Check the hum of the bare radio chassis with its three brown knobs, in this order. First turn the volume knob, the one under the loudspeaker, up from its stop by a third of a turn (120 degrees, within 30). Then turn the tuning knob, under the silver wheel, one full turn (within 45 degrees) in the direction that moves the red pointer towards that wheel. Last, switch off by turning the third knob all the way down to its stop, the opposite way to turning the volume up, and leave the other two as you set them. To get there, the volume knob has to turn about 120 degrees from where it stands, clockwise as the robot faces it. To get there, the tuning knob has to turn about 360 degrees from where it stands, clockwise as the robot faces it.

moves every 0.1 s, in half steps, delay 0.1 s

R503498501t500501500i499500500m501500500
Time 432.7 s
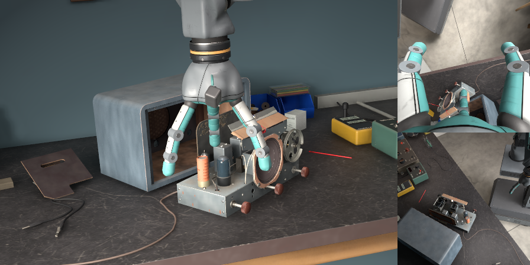C517 R501575462500600500414500551142t500418647i571541647m429541647e571497430

R508502512503500501500t500512500i490494500m510494500
R517510527
R530522554508502502500t500511499i491495499m509495499
R546534580514504503500t500507499i491495499m509495499
R556544602518504502500t500506500i490495500m510495500
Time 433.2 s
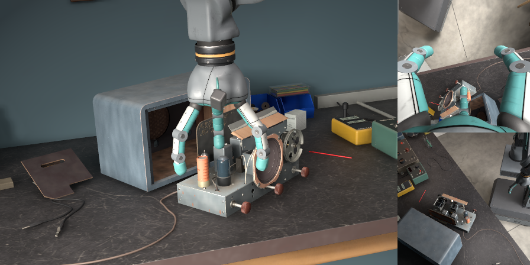C517 R503577467500600503414499551122t500431647i560534647m440534647e572497431

R561548613518504502500t500505500i490494500m510494500
R561552616518504502500t500506500i489494500m511494500
R561552616521504502500t500507500i490494500m510494500
R561554616521504502500t500508500i490494500m510494500
R559554617521504502500t500508500i490494500m510494500
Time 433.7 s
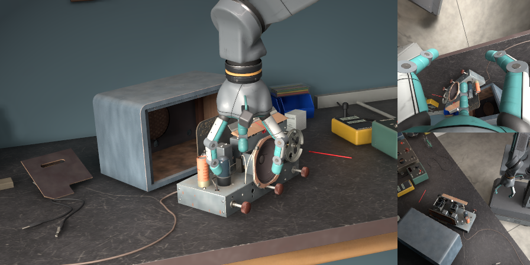C517 R516588493498599517416490553089t500442647i543525647m457525647e576497439

R558554615521504502500t500508500i490494500m510494500
R558556615521504502500t500509500i490494500m510494500
R557556614521504502500t500510500i496497500m504497500
R555558615521504502500t500512500i496497500m504497500
R554558616521504502500t500512500
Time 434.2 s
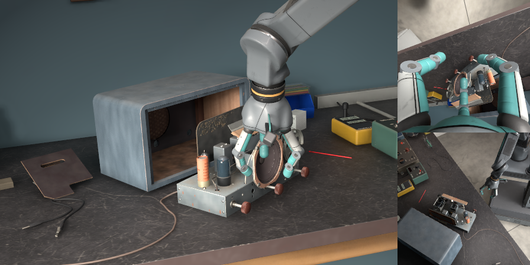C517 R526599514497596529417482553064t500455647i533519647m467519647e577500447

R554560616521504502500t500502500i494497499m506497499
R554560616521504502500t500509498i484491495m516491495
R553562614521504502500t500504499i495497499m505497499
R547556606518504502500t500513497i490494496m510494496
R541550591517504503500t500499501i508505502m492505502
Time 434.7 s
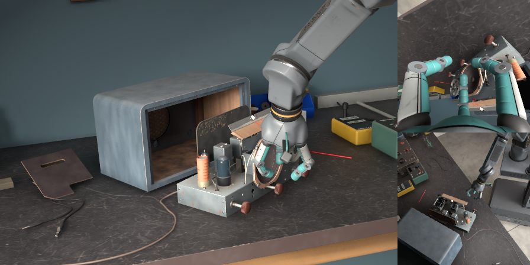C517 R536611538497591542419473553040t500467645i522512644m478512644e577507459

R532536570514502503500i508505502m492505502
R523526550
R513514530507500500500
R507506517
R505502507
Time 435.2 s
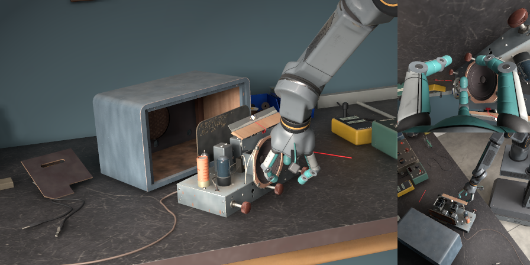C517 R541618551497588548420469551052t500466646i529517646m471517646e577513469

hold
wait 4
R502496499
hold
R503496498
hold
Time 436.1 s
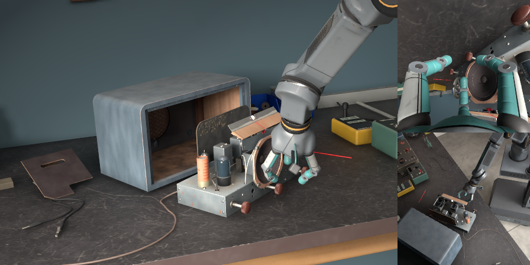C517 R542618551497587549420468551052t500466646i530517646m470517646e577514469

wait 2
R495506506502502496500t500505500i496498500m504498500
R487518514506502491500
R478536525509504484500
R478548532512504479500t500505500i497498500m504498500
R483550531512504479500t500501500i499499500m501499500
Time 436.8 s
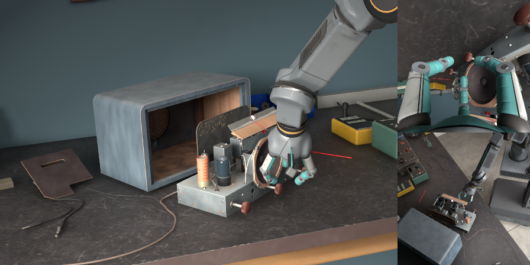C517 R540622554502586551419471551044t500470646i526515646m474515646e572519472

R494542526512504482500t500506498i493496498m507496498
R502532520t500501500i498499500m502499500
R507526514t500507498i492495497m508495497
R508518509t500498501i502501501m498501501
R506512505t500505499i493496498m507496498
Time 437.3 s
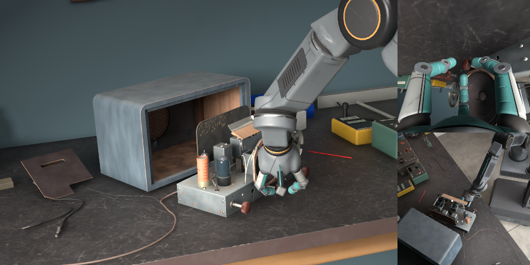C517 R539630559511582556418476552030t500476645i520512645m480511645e567527476

R504506502t500497501i503502502m497502502
Rt500498501
R503500501
hold
hold
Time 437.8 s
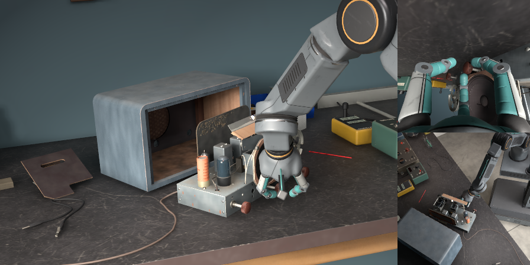C517 R540631560511582556418476552036t500474646i522513646m478513646e567527476

hold
R503500501t500506500i495497500m505497500
R502502503t500504499i498499499m502499499
R501502504498500501500t500509497i488493495m512493495
Rt500504500i496498500m504498500
R499498503497500502500i502501501m499500501
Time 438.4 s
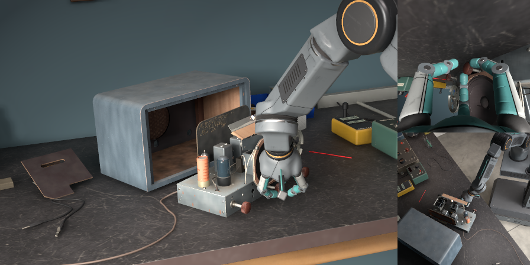C517 R539632560511582556418476552023t500482645i518510645m483509645e567528477

R501496502493500505500t500501502m497503502
R502498503485500513500t500503501
R505496504475500520500t500505498i491496497m508496497
R506496505468500527500t500513493i480489490m520488490
R506494505466500531500t500501500i500501500m500499500
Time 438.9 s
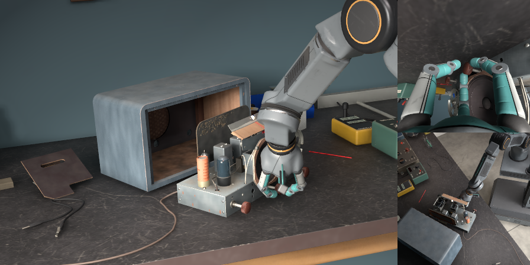C517 R540632561505588548420475554022t500486646i519510646m482510646e569528478

R506496505464500532500t500505499i491496496m509495496
R507496503464500532500t500509496i480491489m519490489
R505496504464500532500t500518489i472486482m527486482
R505496504464500532500t500514491
R507496503462500533500t500510493i474489483
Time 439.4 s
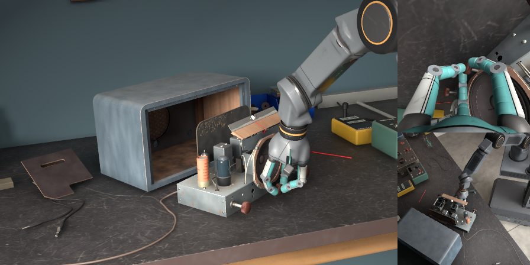C517 R540632561486596525425473561011t500496641i518507645m484506645e577529484

R507496503462500533500t500509494m525489484
R507498503462498533500
R507498503464498532500i473489484
R507498503464500532500m526489483
R506498501464500532500i473489483
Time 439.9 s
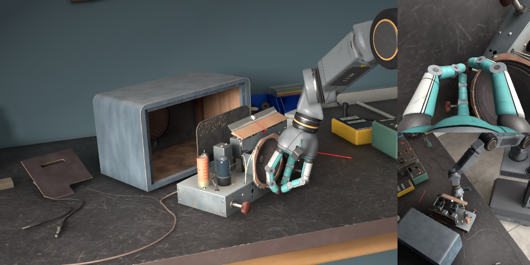C517 R540632562463593498432474568011t500496641i518507645m484506645e586540495

R507498503464500532500
R506498501466500531500i473490483
R504498499474500523500
Rm526490483
hold
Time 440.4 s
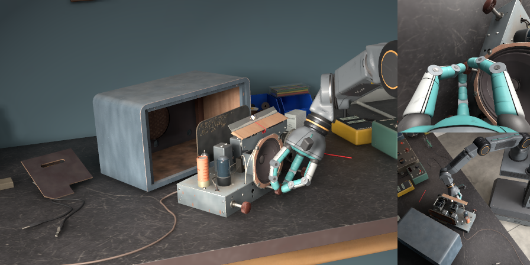C517 R540632562447583481436476573011t500495641i518507645m484506645e591553501

R501494497
hold
Rm527490483
hold
R502494496t500505497i486495493m514495493
R504496495t500501500i499500500m501500500
R505496494502500499500t500498500i502501500m498501500
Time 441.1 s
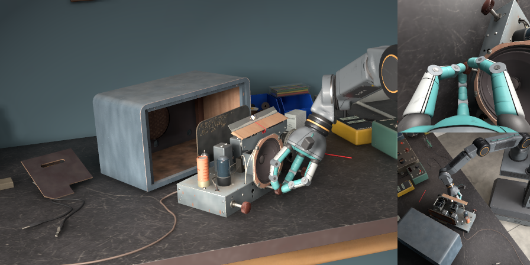C517 R540632562446582480436477574012t500495642i518507645m483506645e592554502

Rt500496500i504502500m497502500
R501496494514500488500t500487502i506504500m495504500
R498496494534500469500t500485504i505505501m495505501
R493494490556500451500t500487504i501503501m497504501
R494494487568500441500t500492503i498502501m500502501
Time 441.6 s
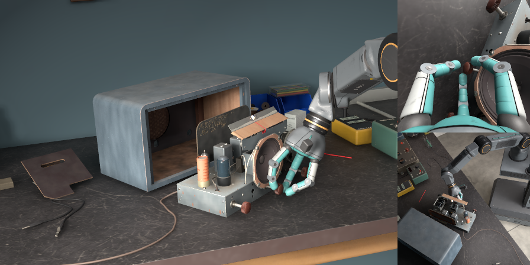C517 R541632562454588488434475571030t500482644i524511646m478511646e590549500

R493492486572500438500
R494494487570500439500t500497500
R492494488566500444500t500498500
R490496490562498450500t500499500
R489498491557498453500
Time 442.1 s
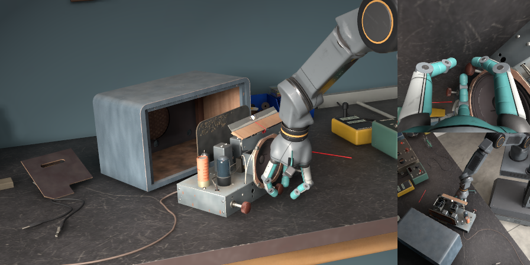C517 R541632560493594532424474559034t500475646i522513647m478512647e577529484

R488498494550498460500
R492498498533500474500
hold
R501496502507500495500
R502498499
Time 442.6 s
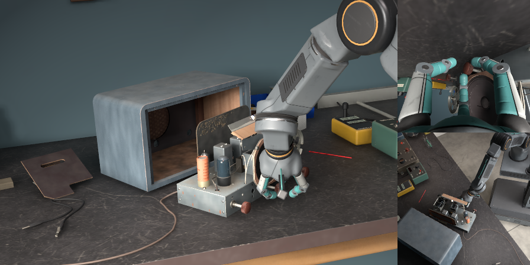C517 R540632560511583555418476552034t500475646i522512647m478512647e567528477

hold
hold
Rt500503500i497498500m503498500
Rt500504500m503499500
R501498502498500501500t500507497i491495496m509495496
Rt500514494i481490490m518490490
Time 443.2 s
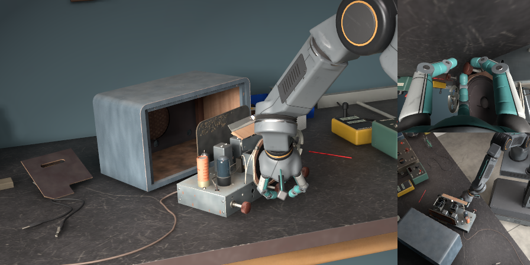C517 R540632560512582556418477552030t500477646i520511647m480511647e567528477

R499496503498500504500t500520490i473485483m526485483
R501496502495500506500t500516491i473485482m526486483
R506496501485502513500t500509495m525488484
R510496500475502520500t500504498
R510496500468500527500i474490484
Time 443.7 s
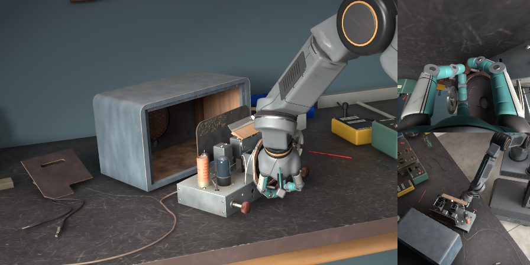C517 R539632561508585552419476553011t500494639i518505645m484505644e569528478

R511496502464500529500
R509496503464500532500m525490485
R509498503464500532500i473490483
R509498503462500533500
R509498503462500533500
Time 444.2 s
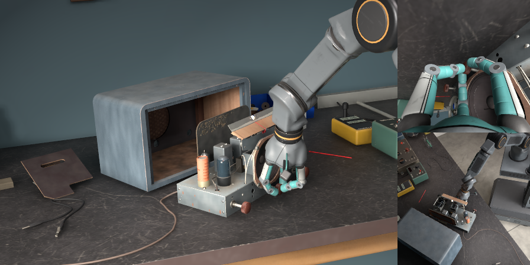C517 R539631561492594533424473559011t500494639i518506645m484505644e576529483

R509498503462500533500
R508498502462500533500
R508500502464498532500
R508500502464498532500
R508500502464498532500i473491483
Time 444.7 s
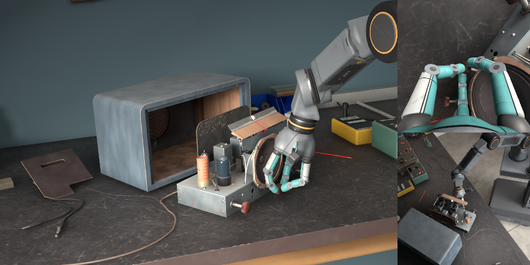C517 R540631562471595508430473566011t500494639i517505645m484505644e583535491

R508500502462500533500
R508500502461500532500m525491484
R508500502464500529500
R507500500474500523500
hold
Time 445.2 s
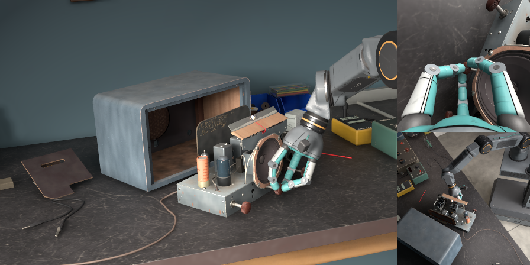C517 R540632562451586485435476572011t500494639i517505645m484505644e590550500

hold
hold
hold
Rt500503498i480492489m519493489
R507496495t500501499i492498497m507497497
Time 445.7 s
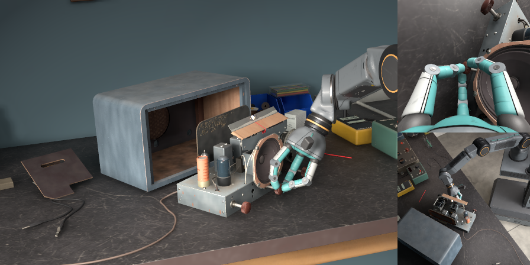C517 R540632562446582480437476574011t500494639i517505645m484505644e592554502

R508496494t500499500i501501500m499500500
R508494494t500497500i502502500m497501500
R509490499t500495501i504502500m496502500
R509484503t500488504i504504500m495505501
R515474507t500487506i503505501m496506502
R521466510t500488505
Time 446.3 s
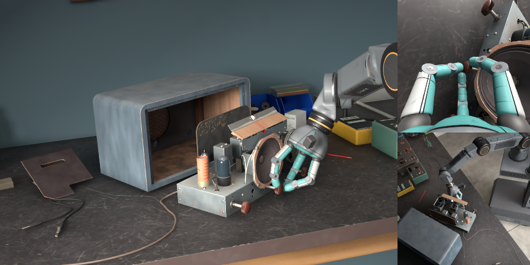C517 R541630562446582480437476574025t500486642i522509645m479509645e593554502

R534458510512502499500t500492503m499503501
R546456514523504498500t500495502i500502501
R555460527534508496500t500497501
R559468547541508496500t500498501
R560478565544510494500
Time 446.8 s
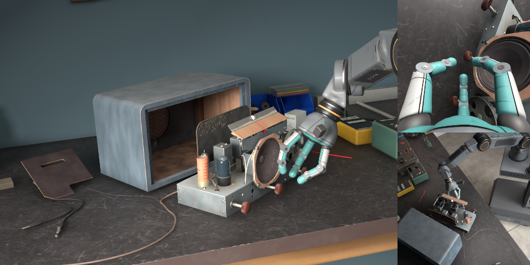C517 R549623566447584492438468572036t500475646i523513647m477512646e598542498

R556484573545510495500
R549488571543510495500
R542490564538508495500
R531492549529506497500
R522494536522504497500
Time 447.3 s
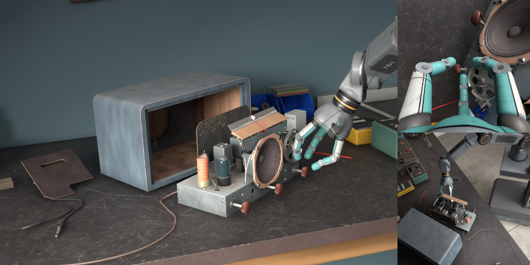C517 R559621581450584519441450563036t500474647i523513647m477513646e602537497

R515496521
hold
hold
hold
hold
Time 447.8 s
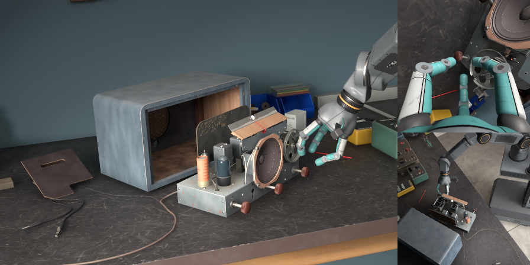C517 R562620585451583526441446560036t500474647i523513647m477513646e602537497

Rt500503500m500500501
Rt500518500i498500503m502499503
Rt500537497i494499507m502499508
Rt500548488i491499507m503498508
Rt500540485m507496505
Rt500526486m506496501
Ri495498500m504497500
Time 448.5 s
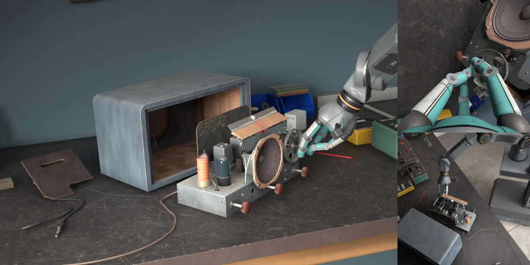C517 R562620585451583526441446561029t500521639i517514655m479512655e602537497

Rt500503497i496498499m502498499
Rt500497502i495496492m510495490
Rt500480512i498495475m507497476
Rt500476513i502497461m501501461
Rt500475511i509502462m493505465
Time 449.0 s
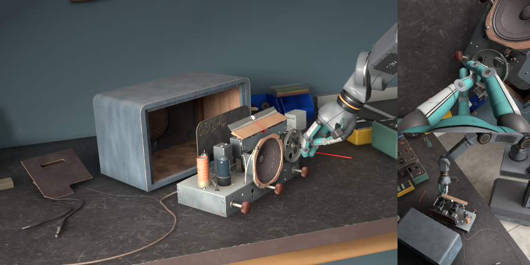C517 R562620585451583526441446561014t500526635i507507646m492504646e602537497

Ri504503475
Rt500484508i501503486m498504486
Rt500494502i503502497m497502495
Ri502502499m498501497
R489510498
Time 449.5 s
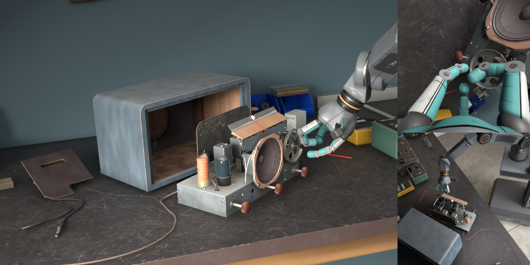C517 R562620585451583526441446561009t500501646i516509609m484509609e602537497

R471532496503502501500
R462546497
R473546499
R492532506
R507518510500500500500
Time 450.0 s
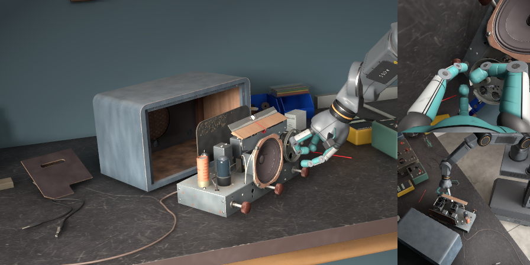C517 R557627585451583527442446561009t500500646i516510609m484510608e599541498

R514508513
R517508515
R516508516t500495503
R515510514
R512510511t500492504
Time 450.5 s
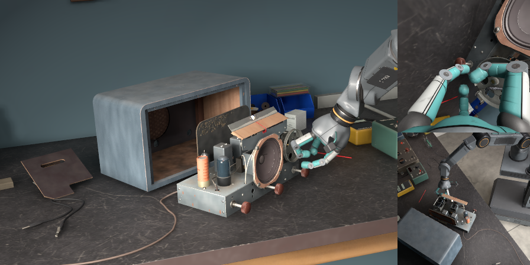C517 R559629588451583527442446561013t500505644i516510609m484510608e601545500

R512510511t500491505
R512502511t500490506
R514484513t500489506
R508468504t500489506
R494454487t500492504
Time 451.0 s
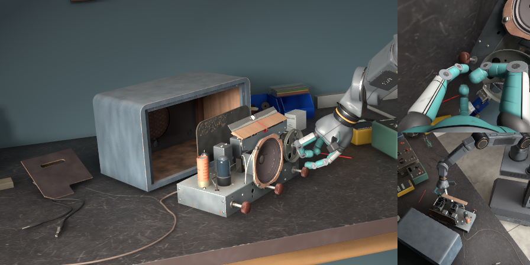C517 R561629591451583527442446561011t500498648i516510609m484510608e602547501

R479464473t500502499
R467490460t500506497
R472514466
R485526479
R499524496
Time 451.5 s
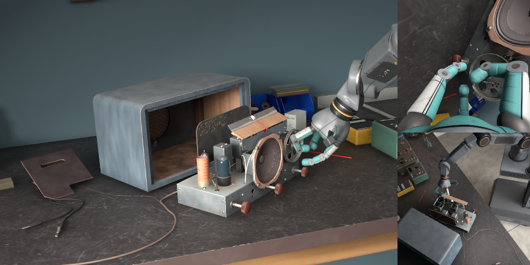C517 R557626586451583527442446560010t500499647i516510609m484510608e599541498

R508516504
R512510511
R515508514
R516510516t500496502
R513510515t500494503
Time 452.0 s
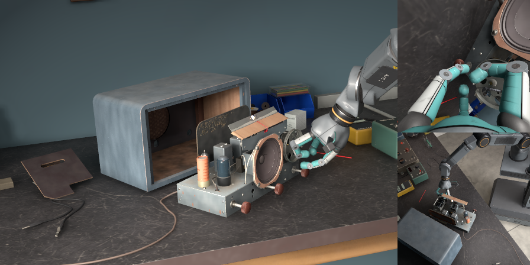C517 R558628587451583527442446560012t500505644i516510609m484510608e600544500

R514510513t500493504
R511510512t500491505
R508510509
Rt500489506
Rt500489506
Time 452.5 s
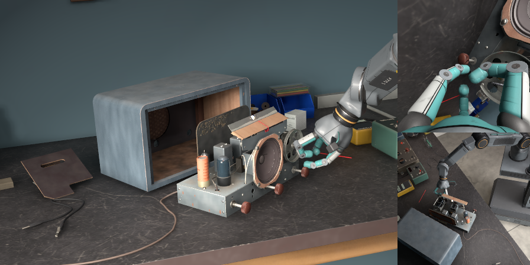C517 R561630590451583527442446560012t500505644i516510609m484510608e601547501

R501502497t500488506
Rt500489506
Rt500490505
hold
R498498494
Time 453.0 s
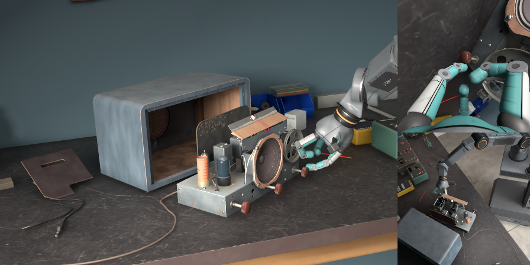C517 R561630591451583528442446560009t500500647i516510609m484510608e602547501

R503488501
R508474504
R499462496
R486456480
R472474463t500506497
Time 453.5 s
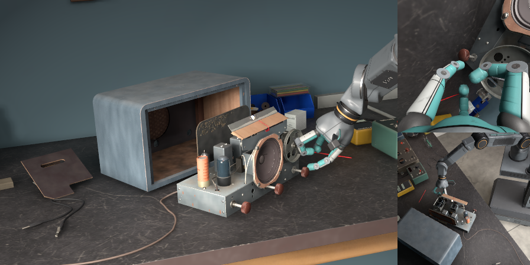C517 R561627591451583527442446561015t500492651i516510609m484510608e602545500

R468500457t500508496
R476520468
R490526485
R503520501
R510514508
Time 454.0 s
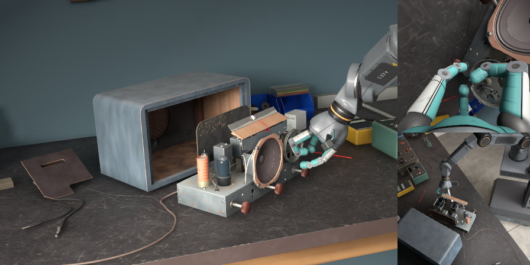C517 R557627586451583527442446561010t500499647i516510609m484510608e599541498

R514508513
R515508514
R513508515t500495503
R512508514t500494504
R512510514t500493504
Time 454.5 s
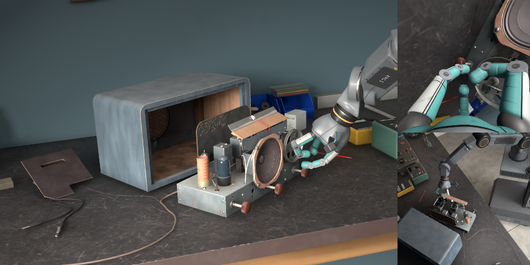C517 R559629588451583527442446561012t500505644i516510609m484510608e601544500

R512510511t500492505
Rt500490506
Rt500489506
Rt500489506
Rt500488506
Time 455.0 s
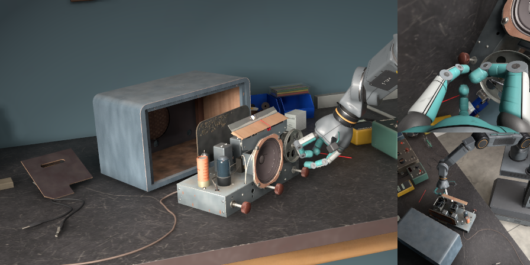C517 R561630590451583527442446560012t500504645i516510609m484510608e602547501

Rt500488506
Rt500488506
Rt500488505
R495502493
Rt500490504
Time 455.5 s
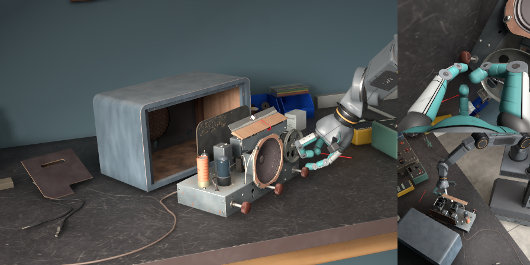C517 R561630591451583528442446560010t500499647i516510609m484510608e602547501

hold
R501490497
R507476503t500492504
R507466503
R503464498t500496502
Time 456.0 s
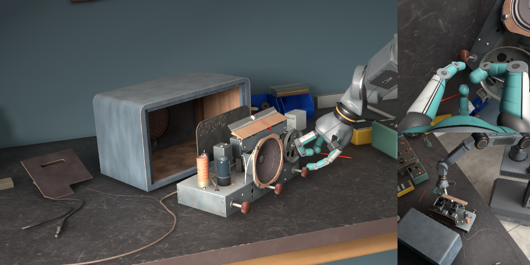C517 R561627591451583527441446560015t500492651i516510609m484510608e602547501

R497478492t500505498
R491498487t500508496
R490514485
R491522487t500504498
R492518488t500502499
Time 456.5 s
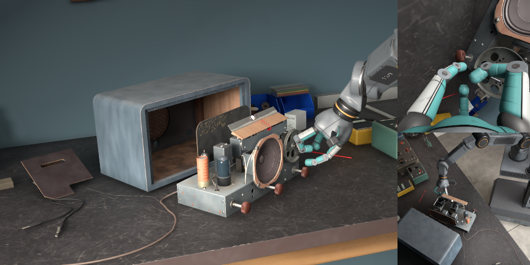C517 R560627589451583527442446561010t500499647i516510609m484510608e601545500

R492512488
R491506487
R489504488
R492504488t500496502
Rt500495503
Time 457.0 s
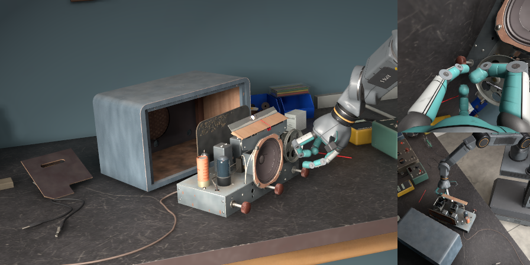C517 R559628588451583527442446561012t500504644i516510609m484510608e601544500

Rt500494504
Rt500493504
Rt500492505
Rt500491505
R499494498t500490505
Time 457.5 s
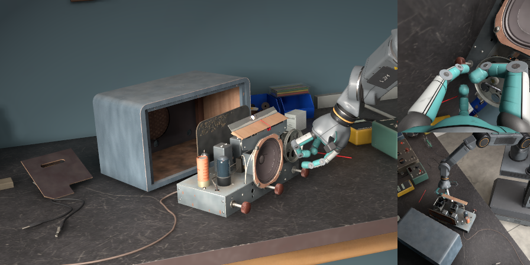C517 R559628587451583528442446560012t500504645i516510609m484510608e600543499

R498474497t500490505
R495458486t500489505
R485452461
R469458434t500501499
R449470409t500506497
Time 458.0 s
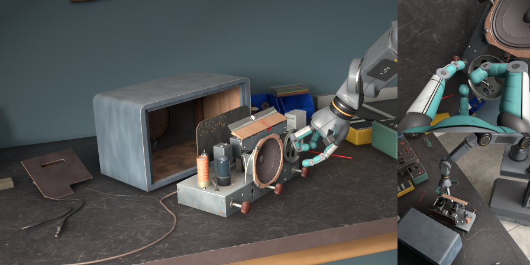C517 R556622583451583527442446560014t500493650i516510609m484510608e599536496

R433480393
R421488387
R416492386t500502499
R413498388
R410502392
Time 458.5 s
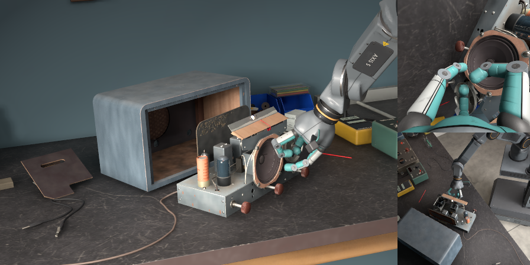C517 R541620562451583528442446560009t500500647i516510609m484510608e591521483

R405506395
R408510406
R418512420
R436512442
R458510464
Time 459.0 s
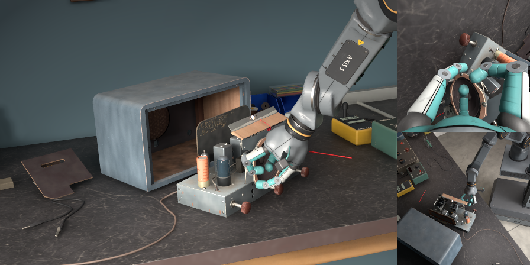C517 R523622544451583527442446561009t500500646i516510609m484510608e581517475

R475506481
hold
hold
hold
hold
R498508494
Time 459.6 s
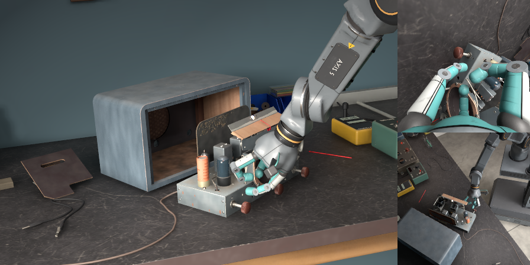C517 R520623541451583527442446560009t500500646i516510609m484510608e579517474

R494516492
R492526488
R493526490
R492520488
R490510485
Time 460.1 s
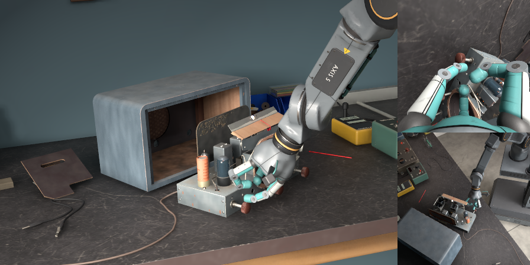C517 R518627540451583527442446561010t500501646i516510609m484510608e577519475

R489508484
R486508483t500496503
R487508482t500494504
R486508483t500492505
R489510484
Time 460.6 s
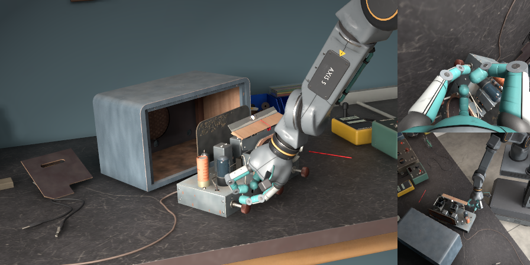C517 R516628537451583527442446560014t500507643i516510609m484510608e576519474

R490508485t500490506
R489492484t500489506
R491474487t500490505
R502458499
R519458516t500502499
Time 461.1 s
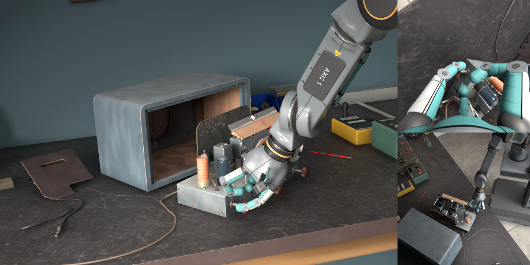C517 R513627534451583527442446560012t500495649i516510609m484510608e574518472

R532480532t500505497
R535504537
R524522527
R511528512
R499520496
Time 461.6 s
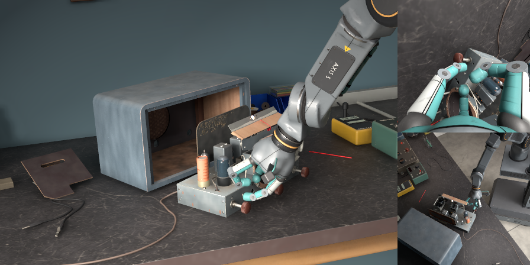C517 R518626540451583527442446561010t500499647i516510609m484510608e577518474

R492512488
R489508484
R487508485t500497502
R491506487t500495503
hold
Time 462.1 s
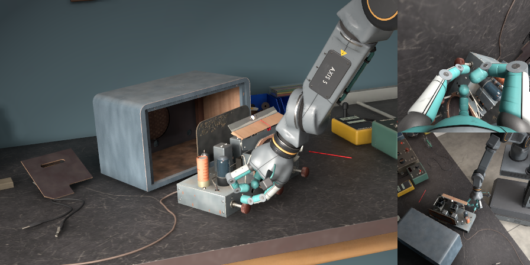C517 R517628538451583527442446560013t500505643i516510609m484510608e576519474

Rt500492505
Rt500491506
Rt500489506
Rt500488507
hold
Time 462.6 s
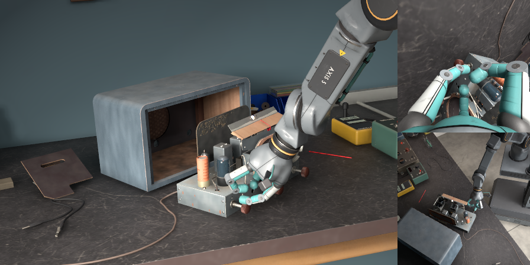C517 R516628538451583528442446560013t500506643i516510609m484510608e576519474

Rt500486507
Rt500486507
Rt500485508
Rt500484508
R497508492t500483508
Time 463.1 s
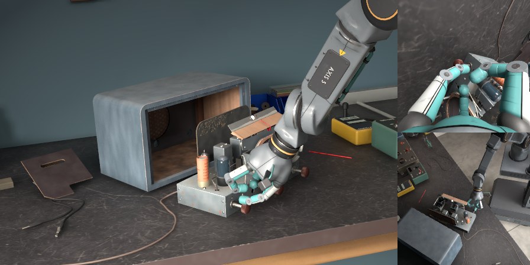C517 R516627538451583528442445560012t500505644i516510609m484510608e576519474

R494512487t500483508
R489514484t500482508
R489516484t500481509
Rt500480509
hold
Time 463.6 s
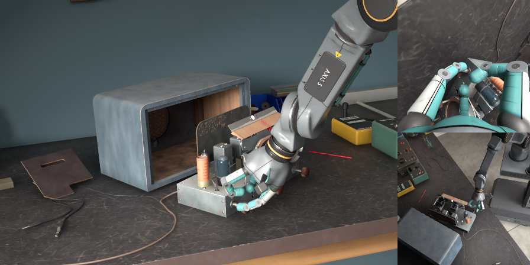C517 R514630535451583527442446560016t500489652i516510609m484510608e574519473

Rt500500499
Rt500507497
Rt500506498
Rt500506498
R498490494t500507497
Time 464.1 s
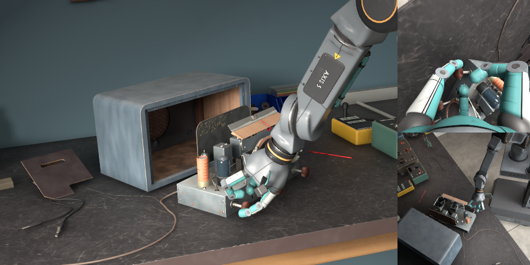C517 R514630535451583527442446561016t500490651i516510609m484510608e574519473

R492478488t500508496
R496464491t500509495
R509454506t500506497
R524466525t500503499
R536490538
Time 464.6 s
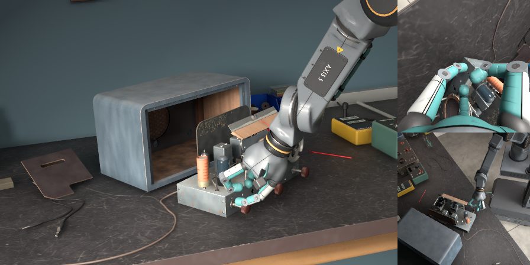C517 R514625535451583527442446560010t500501646i516510609m484510608e575517471

R534514535t500499500
R521526520t500499500
R505524504
R494516492
R491508487
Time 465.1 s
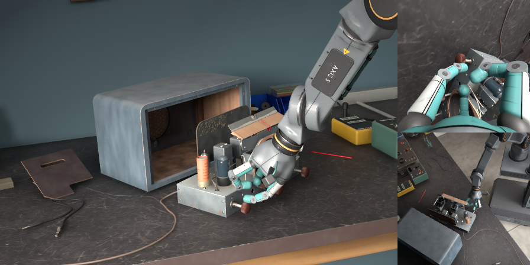C517 R518627540451583527442446561010t500501646i516510609m484510608e577519475

R489508484
R489508484t500496503
R489508484
R487508485t500493505
R488510486t500491505
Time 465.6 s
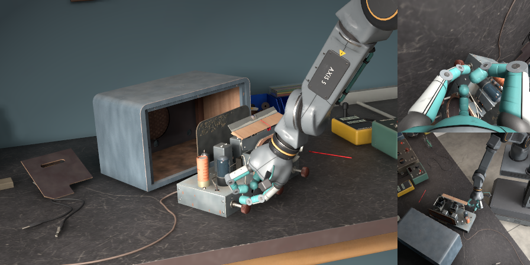C517 R516628537451583527442446560014t500507643i516510609m484510608e576519474

R491508487t500490506
Rt500490506
R501502497t500489505
Rt500491504
Rt500492503
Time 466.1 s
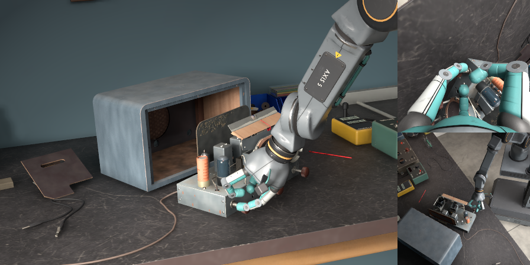C517 R514629535451583527442446560011t500498648i516510609m484510608e574519473

hold
R503500498t500496502
R496498483t500498501
R493494469
R506472459t500501500
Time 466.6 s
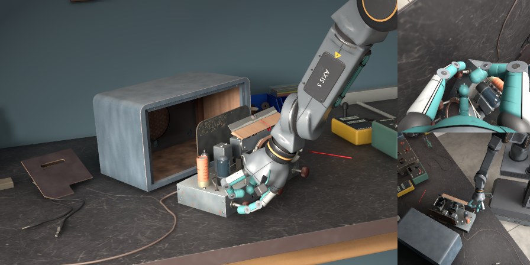C517 R514629534451583527442446561013t500495649i516510609m484510608e574519473

R526448460t500504498
R550426463t500505498
R565414467t500504498
R573410472
R578410475
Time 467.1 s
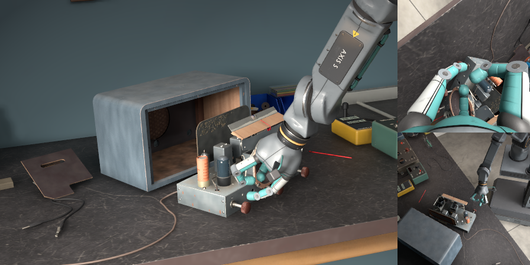C517 R521618527451583527442446560010t500500647i516510609m484510608e579510465

R579412477
R580414479
R572422482
R562436484
R546454490
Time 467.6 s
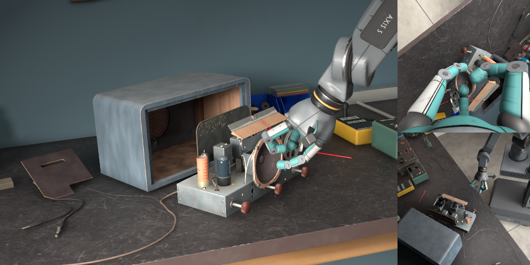C517 R536600523451583527442446560009t500500647i516510609m484510608e592498453

R531470493
R518482497
hold
hold
hold
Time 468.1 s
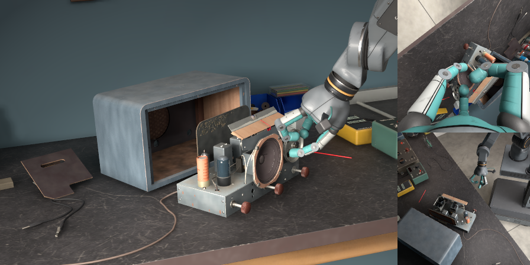C517 R541595522451583527442446561009t500500647i516510609m484510608e597494448

Rt500499500m500500501
Rt500488504i503501511m497502511
Rt500461509i518510531m483510531
Rt500439505i540523538m460523538
Rt500435496i549528526m451528526
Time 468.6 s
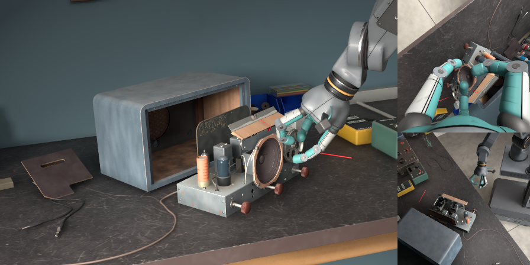C517 R541595522451583527442446561056t500465655i532518638m468518638e597494448

Rt500456493i536520510m464520510
Rt500475492i519511499m481511499
Rt500490496i508505498m492505498
Rt500496498
hold
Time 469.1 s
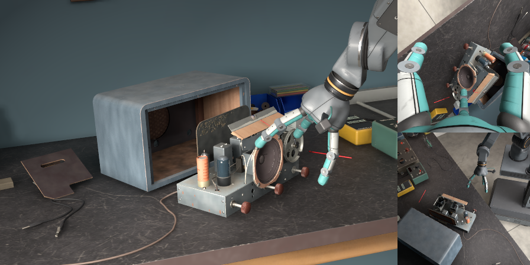C517 R541595522451583527442446561142t500419647i569540647m430540647e597494448

hold
hold
hold
hold
hold
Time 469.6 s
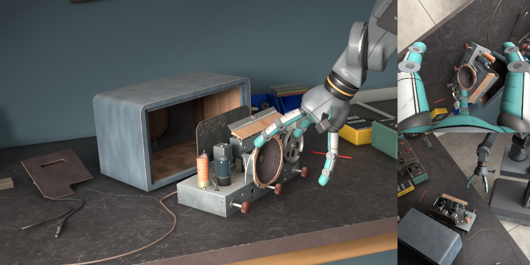C517 R541595522451583527442446561142t500418647i571541647m429541646e597494448

hold
hold
hold
hold
hold
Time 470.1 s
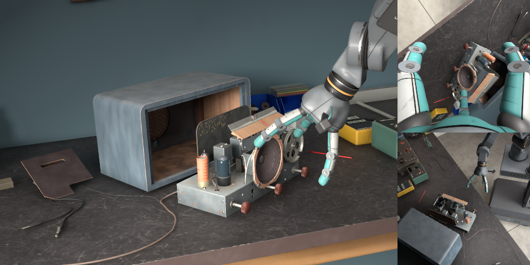C517 R541595522451583527442446561142t500418647i571541647m429541646e597494448

hold
hold
hold
hold
hold
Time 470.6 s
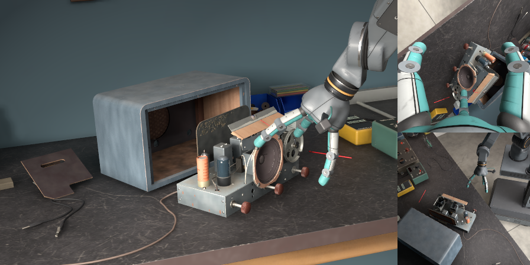C517 R541595522451583527442446561142t500418647i571541647m429541646e597494448

done
